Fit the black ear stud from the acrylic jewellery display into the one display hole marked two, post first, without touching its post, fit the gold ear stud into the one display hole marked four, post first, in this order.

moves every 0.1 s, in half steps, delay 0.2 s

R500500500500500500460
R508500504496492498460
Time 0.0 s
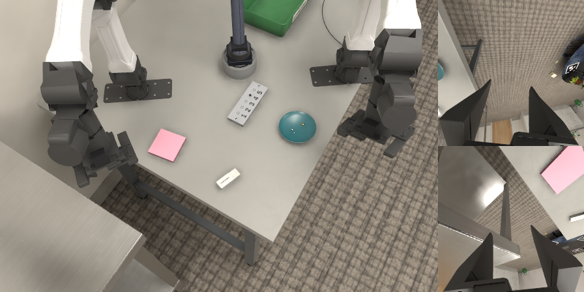C562 R423693340516593467590500544075 L575697351498589455573470439075

R522500508492482496460
R548504529487466493469
R582506555483450491500
R610506576480442488500
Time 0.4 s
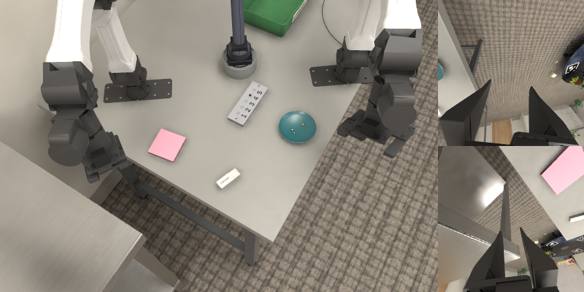C562 R425694341517593468588500547023 L575697351498589455573470439075

R628506585479442483500
R626510587482448484500
R618514583485452487500
R617516581486456488500
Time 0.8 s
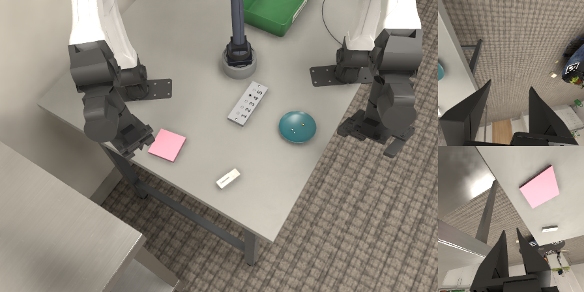C562 R441695355531590469572500570022 L575697351498589455573470439075

R618516583486458485500
R618518583488462484500
R615518582489464483500
R616522580490466485500
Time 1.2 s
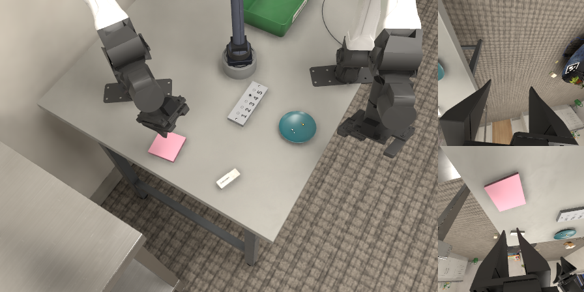C562 R459698369544587475549500587022 L575697351498589455573470439075

R616526577492468486500
R619528577493468485500
R622528577493466485500
R631522580495462481500
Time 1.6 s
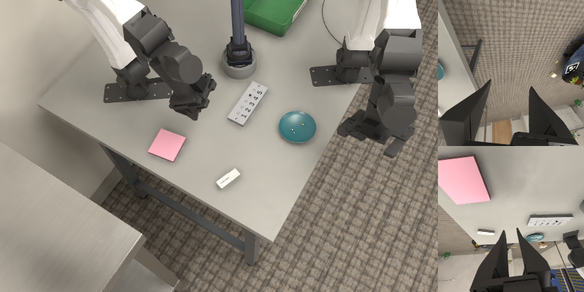C562 R476701384554583485527500596022 L575697351498589455573470439075

R644508583496454475500
R640500578498452471500
R628500570498454471500
R599502549500460474500
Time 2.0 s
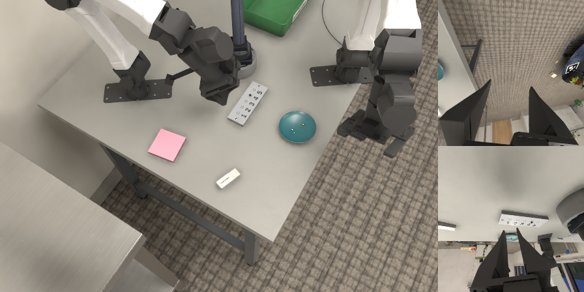C562 R493705398560580499503500600022 L574697351498589455573470439075

R565508528501470479500
R540508512502478483500
R525506506
hold
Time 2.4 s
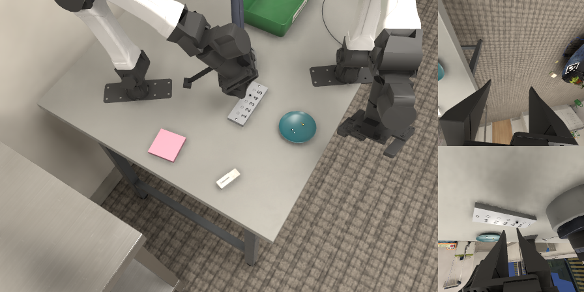C562 R503707403565576508489499599022 L575697351498589455573470439075

hold
hold
hold
R497516502501496502500
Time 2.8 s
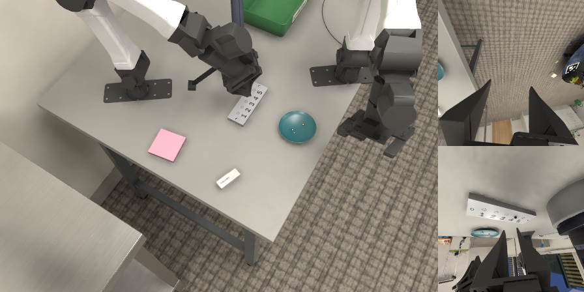C562 R505706404568573510485500599022 L575697351498589455573470439075

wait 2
R501522514506496498500
R507528525510496497500
R510540533513496495500
R513546533514496492500
R514544527
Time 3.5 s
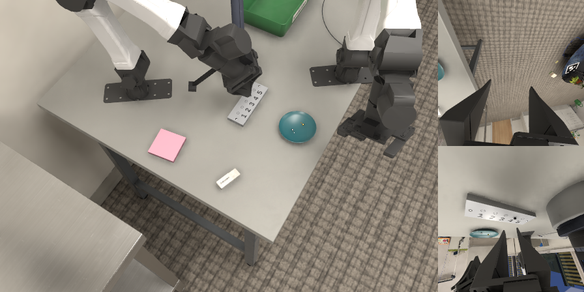C562 R505708405568572512484499599022 L575697351498589455573470439075

R512536519509498493500
hold
hold
hold
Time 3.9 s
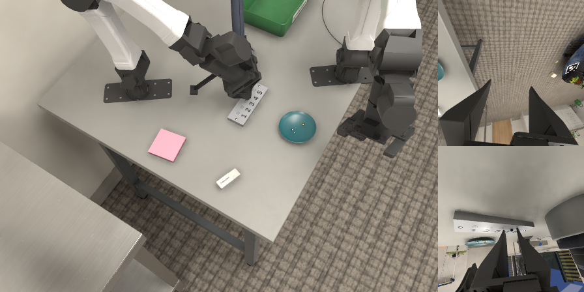C562 R506714407569571514484496599022 L575697351498589455573470439075

hold
R502506506504500499500
R502502503502500499500
hold
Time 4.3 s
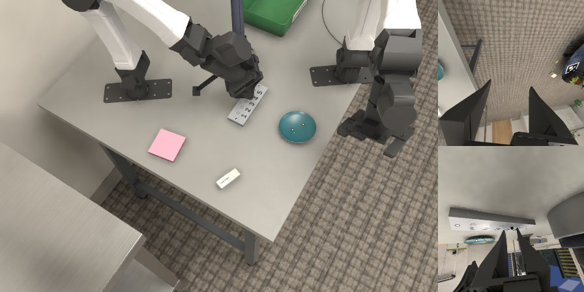C562 R507713407571569514484497599022 L575697351498589455573470439075

R501500504
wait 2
R507500509509500498500
R511502514513500497500
R504508512511502501500
R498516507508504507500
R497516502
R497514500501502504478
R499508498
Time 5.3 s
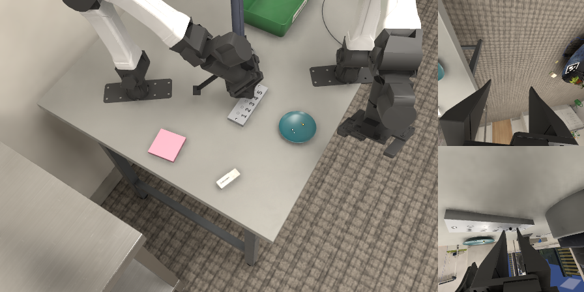C562 R507713407571569515485494599022 L575697351498589455573470439075

R500504500501500502500
R500502500
R500502500
hold
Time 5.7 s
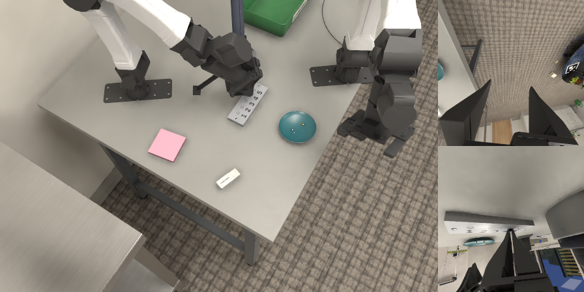C562 R507713407571569515485494599004 L575697351498589455573470439075

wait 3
R503486500500500497500
R504468499499500496500
R504458499
R504450499
R504446499
R503448500
R503454500
R501460502
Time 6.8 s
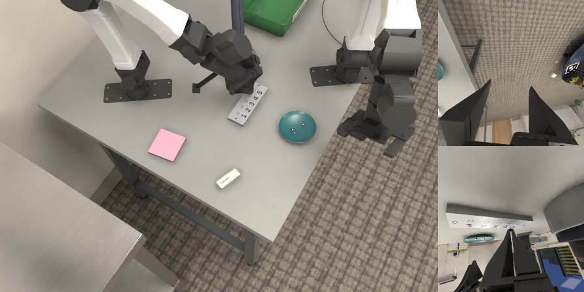C562 R507710407571569515485494599004 L575697351498589455573470439075

R498464497500500497500
R494472492500498497500
R479488483503498500500
R467504475502496503500
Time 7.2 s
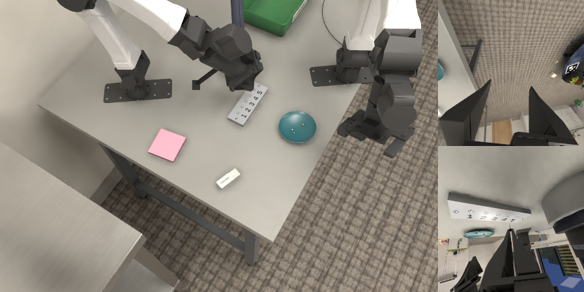C562 R507707407571569515485494599004 L575697351498589455573470439075

R461512467502496503500
R461518467
R467528475
R475534481501492502500
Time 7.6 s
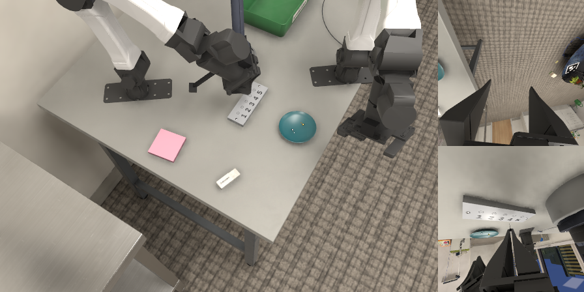C562 R505707402571569514487494599004 L575697351498589455573470439075

R484530492
R490526497
hold
hold
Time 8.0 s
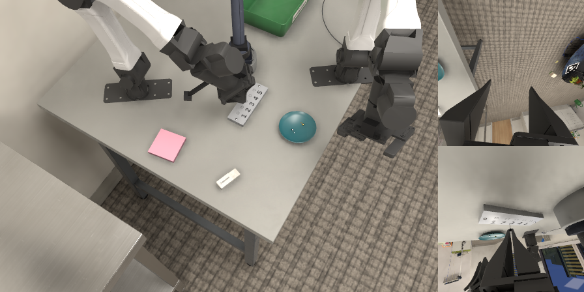C562 R501710398570570514487494599004 L574697351498589455573470439075

hold
R500512503
R500508503502496499500
R501504502502498499500
R501502502
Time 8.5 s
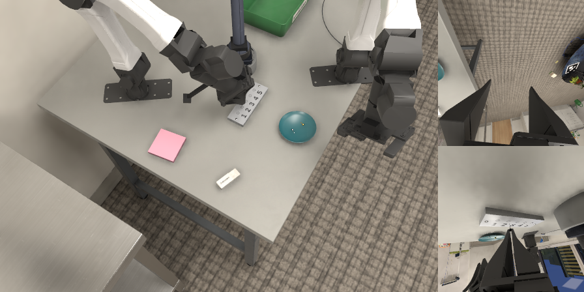C562 R501710398570569515486494599004 L575697351498589455573470439075

hold
hold
R503500500496494498500
R503498498492492496500
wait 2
R502498499496496498500
R502498499499498498500
hold
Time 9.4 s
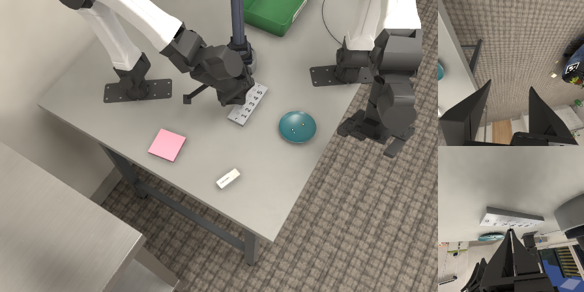C562 R501710397570569515484496599004 L575697351498589455573470439075

hold
R501498502
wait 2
R502498499496496498500
R502498496493492498500
R502498496495496497500
R502498499499498498500
R501498502502500499500
hold
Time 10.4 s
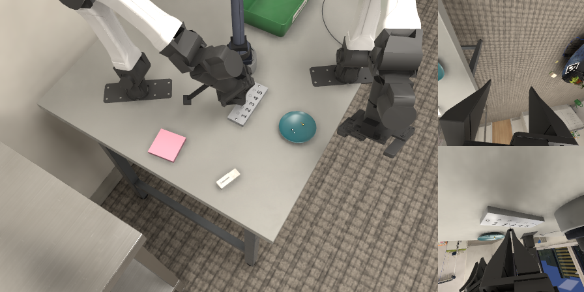C562 R501710397570569515482497598004 L575697351498589455573470439075

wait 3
R501498502504504499500
R502498503507506499500
R501498502504504499500
R503498500502502499500
R502498499499500498500
hold
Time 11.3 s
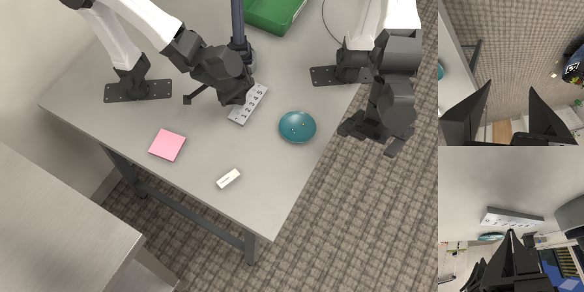C562 R501710397570569515483496599004 L575697351498589455573470439075

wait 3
R500506500500500500500
R498512501502500503500
R498516501
R497518500502500506500
R499518496501502504500
R501516492
R503512490500504503500
R503512490
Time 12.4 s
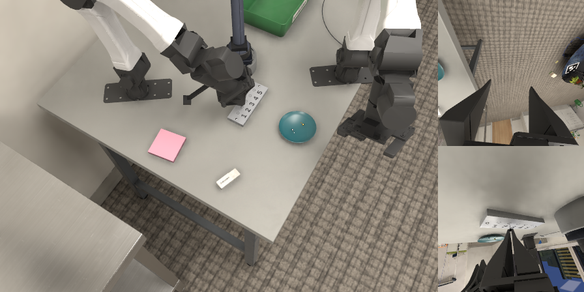C562 R501711397569570515484495599004 L575697351498589455573470439075

R503508490
R504504492497502500500
R504502492
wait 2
R498512494498502501500
R496520495
R495524497500502503500
R495528497
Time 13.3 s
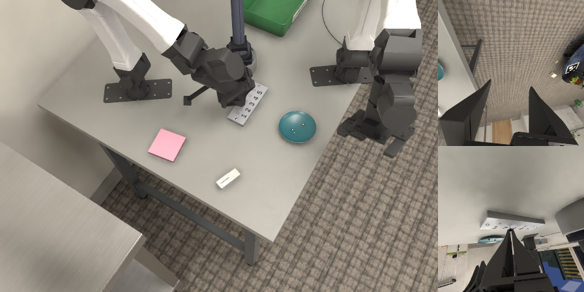C562 R501712397569571515484495599004 L575697351498589455573470439075

R495528497
hold
R495522497
R495518497500502503512
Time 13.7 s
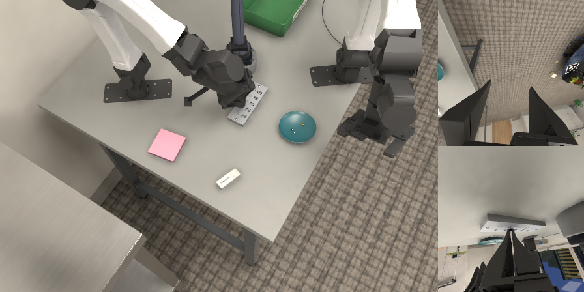C562 R501714397569571515484495599004 L574697351498589455573470439075

R498512497498502501500
R499506498500500500500
R500504500
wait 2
R502480496500500497500 L497498502508494497460
R504456492499498496500 L491498507517486492460
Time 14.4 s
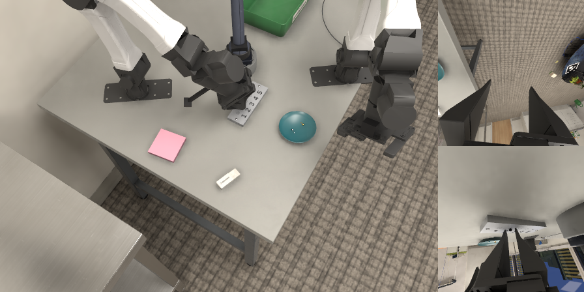C562 R501714397569571515484495599016 L574697351498589455573470439075

R500428480498498494500 L474500523530472487460
R494402464499496493500 L457500539544456481478
R488398446499492493500 L444506562554444478500
R478414436502488499500 L437510582564434478500
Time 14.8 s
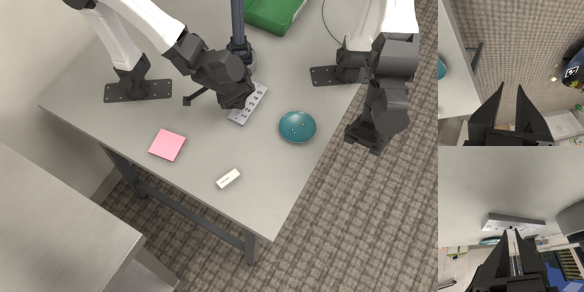C562 R501709395569570514485495599016 L570697351502593463575474440023

R465438433502482503500 L431514600571430480500
R458452436504478505500 L425514612574426485500
R455464433507474505500 L420512616575426489500
R457470432507474502500 L415510612575426492500
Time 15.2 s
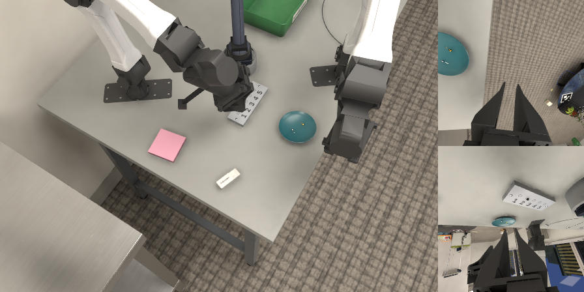C562 R499696381572568512484499599016 L558701359514599493587484453023

R462476438506472501500 L411508607574426498500
R469480453506474498500 L411508600574428500500
R478486472506474498500 L426508591571430503500
R485490487506478498500 L445508579566436504500
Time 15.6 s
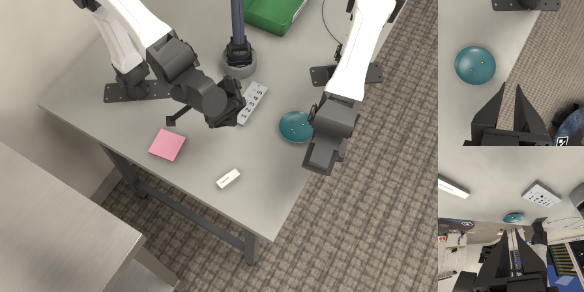C562 R494692368571569517478499598016 L547705372513595529597493478023

L460504559554448504500
L474502541541460504500
R498496507503492498500 L486496534
R501496504500494497500
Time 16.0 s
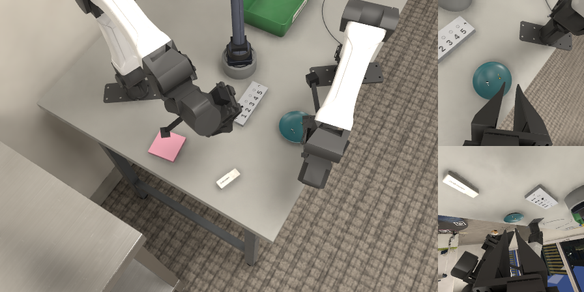C562 R492691366569569523471498596016 L541708379501586551600499500023

hold
hold
R501496502
R501496502502498499500
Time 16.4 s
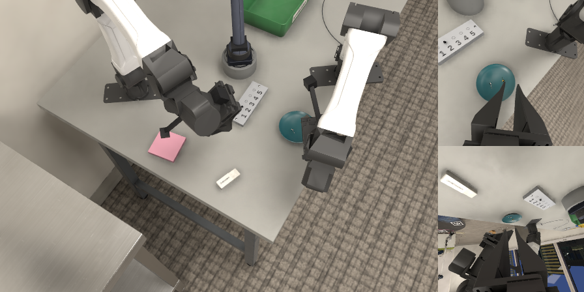C562 R491691366569569523470498595016 L539708379497584554600500505023

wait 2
L498496514507482502492
L491502507498470507500
L485510510493452511500
L474520505485438514500
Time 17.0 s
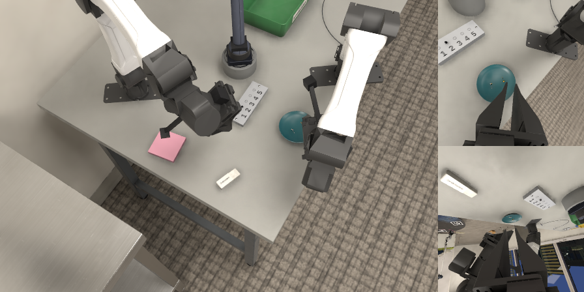C562 R491691366569569523469498595016 L540708381496583555600500508015

L466530502482430516500
L462542497482428516500
L463552491484436515500
L466554483485446514500
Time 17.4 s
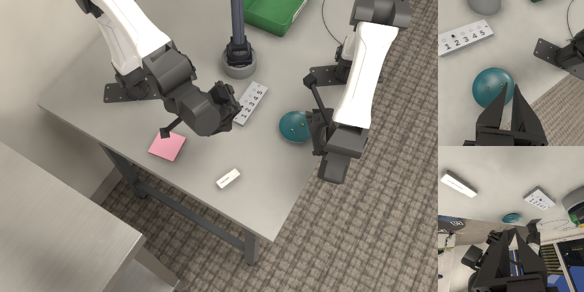C562 R491691366569569523469498595016 L539711385479584550594503534015

L470550478489460509500
L476542479493472508500
L480530480
hold
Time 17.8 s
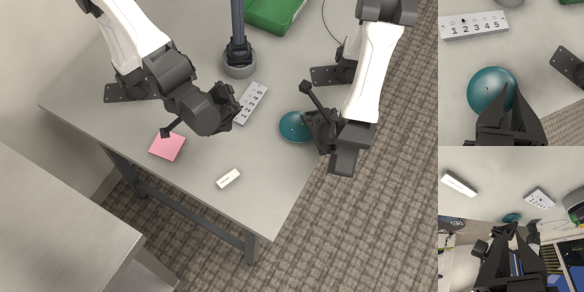C562 R491691366569569523469498595016 L537719386468584543585505552015

hold
L493508495
L496504495501496502500
L496500495498498501500
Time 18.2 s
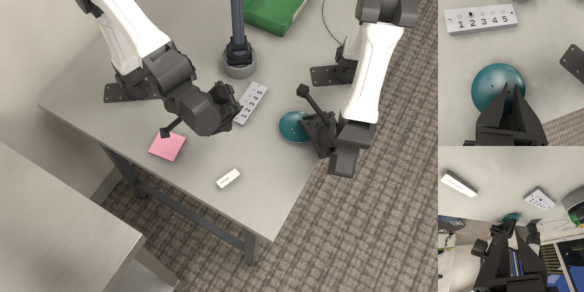C562 R491691366569569523469498595016 L535720384466585540584508554015

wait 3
L498488491497498502500
L501476489496500501500
L506472485493500501500
L510474480492502499500
L511490481
L512508486496502498500
L511514491
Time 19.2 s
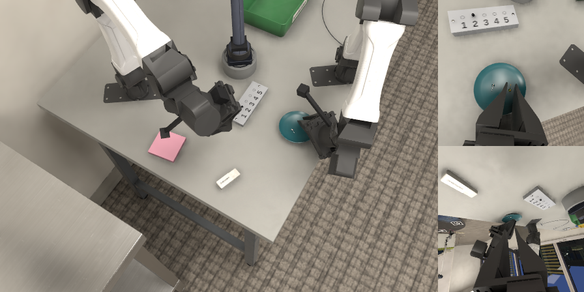C562 R491691366569569523469498595016 L536718383466585539584509554015

hold
L506508495
L503504498499502498500
L502502499
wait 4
L505510491497502500500
L507516489496504498500
L509520495498504497500
L510524503500504497500
L512526506
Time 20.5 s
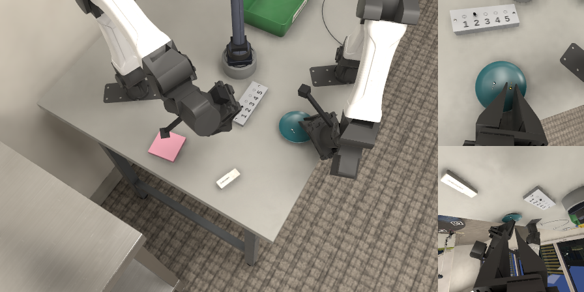C562 R491691366569569523469498595016 L536719382466585539584509554015

L511524507500504497500
hold
hold
L504510499
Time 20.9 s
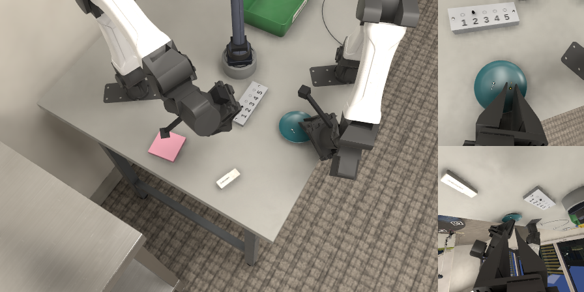C562 R491691366569569523469498595016 L536720383466585540584509554015

L502504499499502498500
hold
hold
L503504498
hold
hold
L497498487491502502500
L494494479485500504500
L496496488490500503500
L498498497496500501500
L499500498498500501500
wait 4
L495496487490500503500
L493494478484500505500
L495496487490500503500
L498498497497500502500
L498500501500500500500
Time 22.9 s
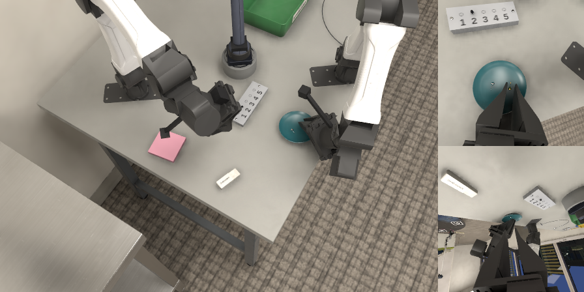C562 R491691366569569523469499595016 L536720383466586539584510553015

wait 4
L500498500500500500495
hold
L500498500500500500497
hold
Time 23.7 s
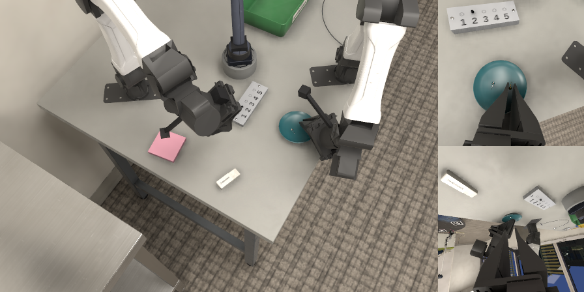C562 R491691366569569523469499595016 L536720383466585539584510553009

L500498500500500500497
hold
hold
L500498500500500500505
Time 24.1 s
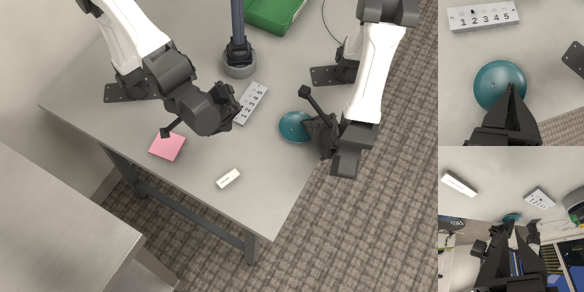C562 R491691366569569523469499595016 L536720383466585539584510553005

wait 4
L494478499499502498500
L488458501495506497500
L482442506483526491500
L474430513469550486500
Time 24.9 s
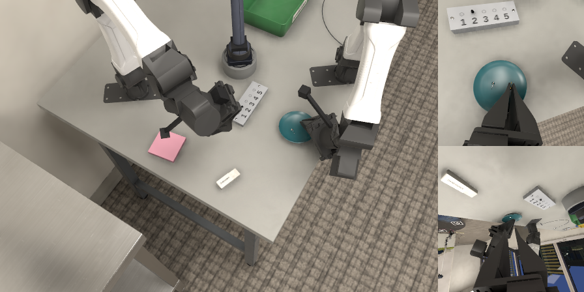C562 R491691366569569523469499595016 L536720383466585539584509553005

L470434521458568482500
L471446528454576480500
L471462525451578483500
L467472516445576488500
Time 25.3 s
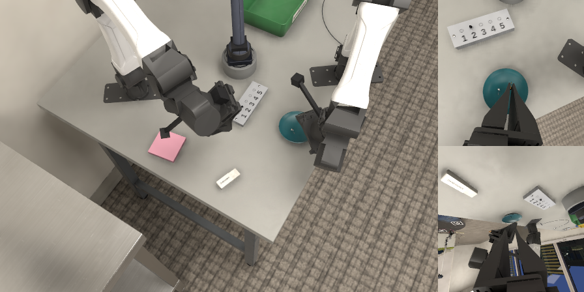C562 R492691366569569523469499595016 L529711384477591533594512532005

L465474510441576493500
L463474508439576500500
L467482510440578504500
L473492514443578509500
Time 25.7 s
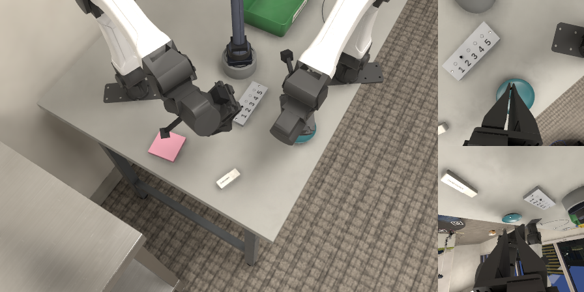C562 R492691366569569523469499595016 L523708391493598519599509492005

L475498517446578512500
L478504517450578514500
L471500512449580519500
L462496510451580528500
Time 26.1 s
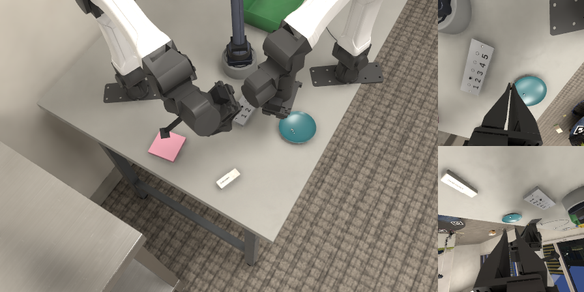C562 R492691366569569523469499595016 L518706397492600498589507454005

L454496513456582537500
L451498518462584542500
L448500518466584547500
L447500516470584549500
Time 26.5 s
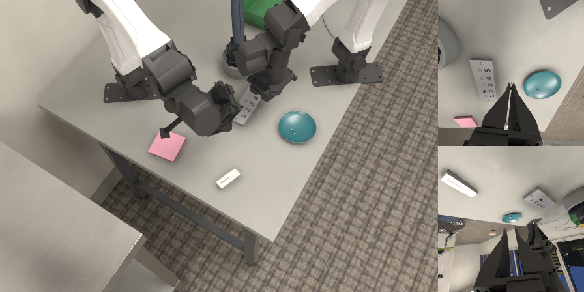C562 R492691366569569523469499595016 L515706402477596485565504424005

L447500514475584553500
L445498510478584556500
L446500512482588558500
L448502515487588558500
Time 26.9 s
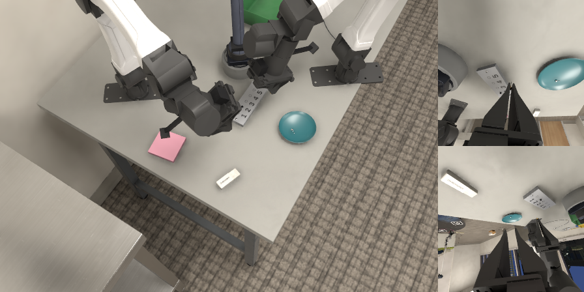C562 R492691366569569523469499595016 L511708404455588485534501406005

L454508516494582553500
L459514519497576545500
L465508520500564538500
L471506518499550531500
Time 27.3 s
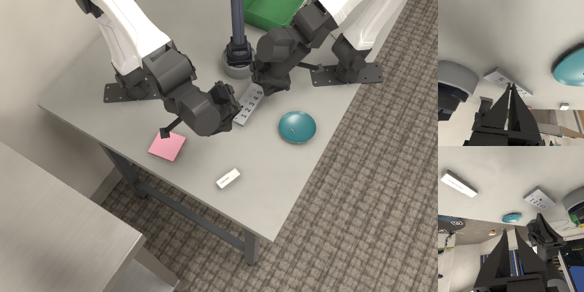C562 R492691366569569523469499595016 L508711404435576500501501400005

L478502514499536521500
hold
hold
L495504507
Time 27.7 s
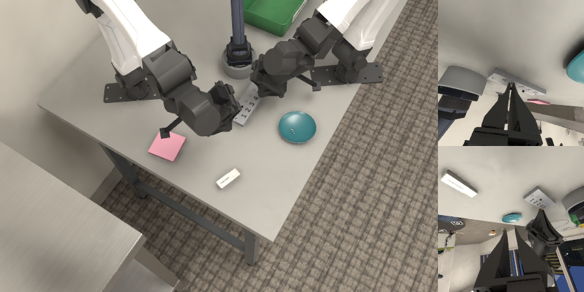C562 R492691366569569523469499595016 L504712406427567514481499402005

hold
hold
L498504501
L497500502500504503500
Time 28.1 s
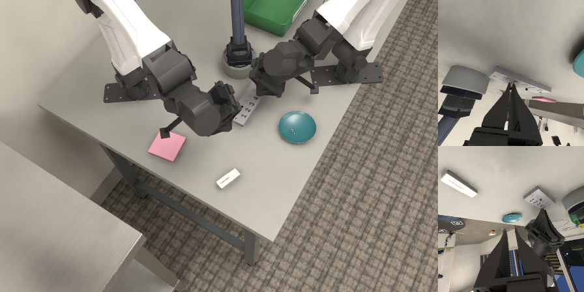C562 R492691366569569523469499595016 L504711406426566516477498403005

L497498502
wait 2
L484490500498500504500
L473484498497498505500
L462484497495498507500
L455486497493496508500
L463498496494494505500
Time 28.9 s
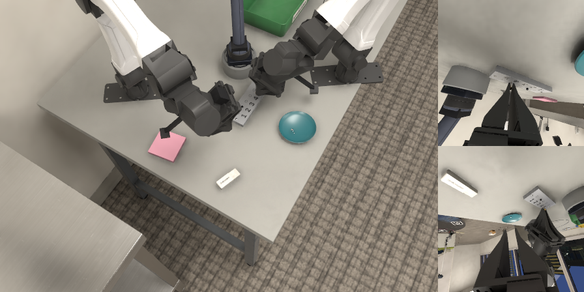C562 R492691366569569523469499595016 L503711407427566517475498403005

L478510494496494501500
L487510493
hold
L495504494497496500500
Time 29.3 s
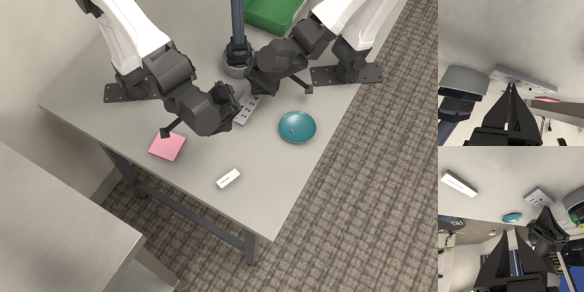C562 R492691366569569523469499595016 L500712408426566516475497403005

L495500494
L498498494498498501500
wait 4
L488484491492502509500
L483472488487504515500
L488482491490504510500
L496494495494504505500
L502502499497502500500
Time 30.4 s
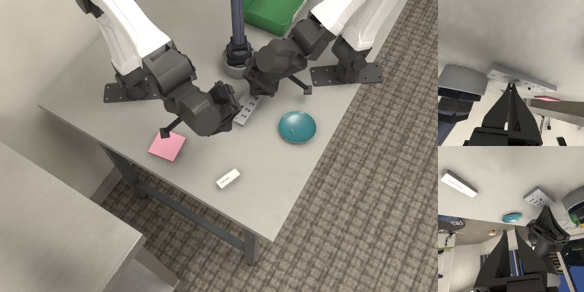C562 R492691366569569523469499595016 L499711407425565515475495403005

L503504500499500498500
hold
L503504498
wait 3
L508508501501500494500
L512510503502500493500
L508506501501500494500
L503502498499500498500
L500500497
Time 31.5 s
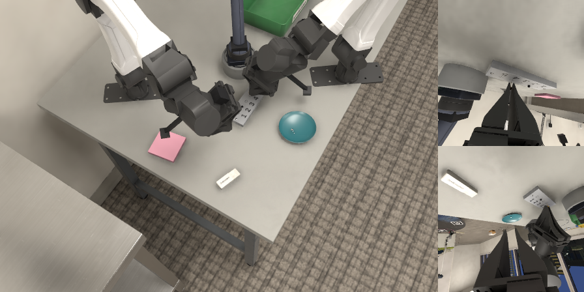C562 R492691366569569523469499595016 L499711407425564516475494403005

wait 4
L502506499500500497500
L503512500502500496500
L503514500501500494500
L503516500
L502512496499498496500
L500510490
hold
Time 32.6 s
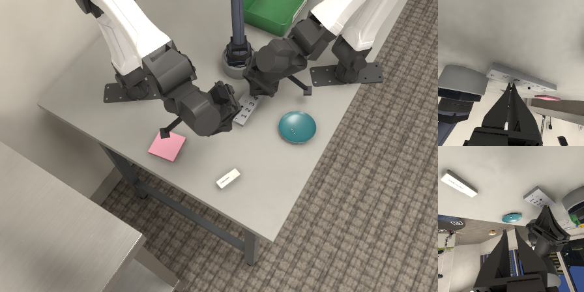C562 R492691366569569523469499595016 L499711408426565516475495403005

hold
hold
L498502494497498500500
hold
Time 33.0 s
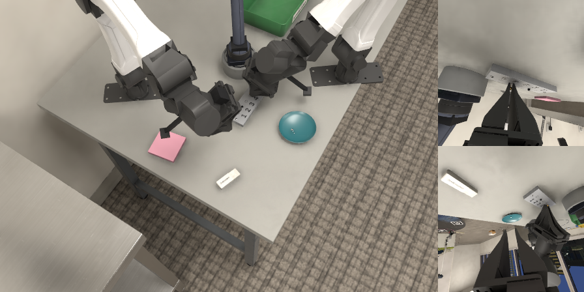C562 R492691366569569523469499595016 L499712407426565516475495403005

hold
hold
L499506493
L502512493499498498500
L503516495
L506518495499498496500
hold
L506518495499498496512
L505512496
L501508494496498498500
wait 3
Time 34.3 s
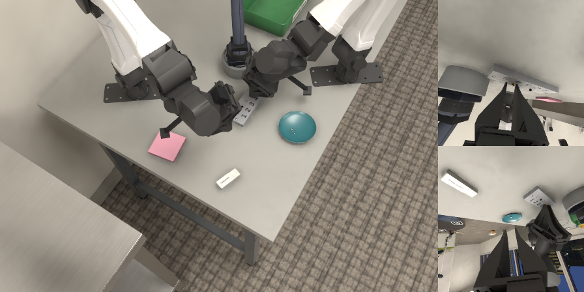C562 R492691366569569523469499595016 L499712408426565517474497403016

hold
L501486489496498501500
L500462487
L505432491497500502500
L509402495498502504500
L512392496
L521408501
L528440506
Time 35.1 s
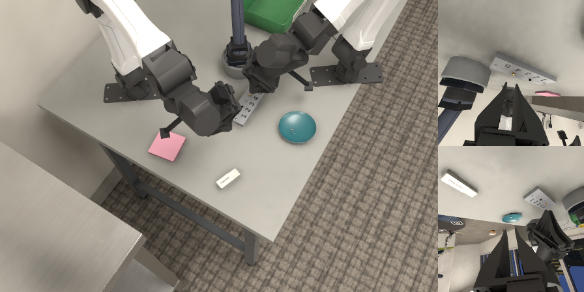C562 R492691366569569523469499595016 L498701406424563515475494403017

L530466509
L526482510
hold
hold
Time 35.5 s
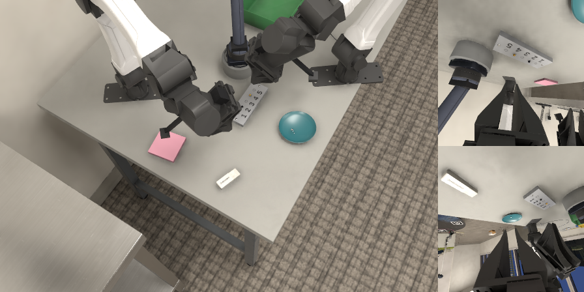C562 R492691366569569523469499595016 L501694407425564516475495403017

hold
hold
hold
hold
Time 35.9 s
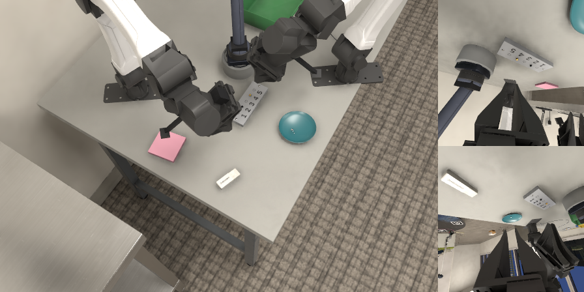C562 R492691366569569523469499595016 L502695407427566517475496403017

hold
hold
hold
hold
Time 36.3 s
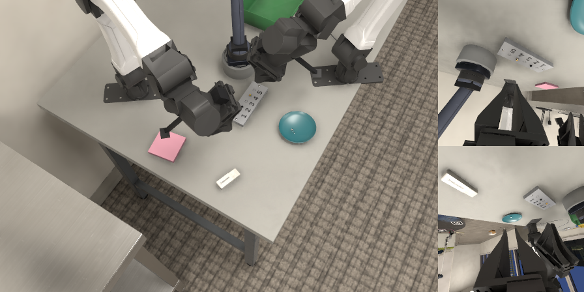C562 R492691366569569523469499595016 L503695407427566517475497403017

hold
hold
hold
hold
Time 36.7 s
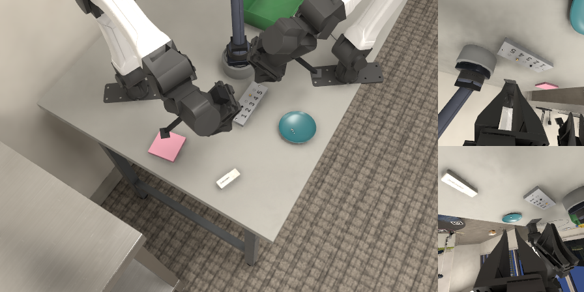C562 R492691366569569523469499595016 L503695407427566517475497403017

done
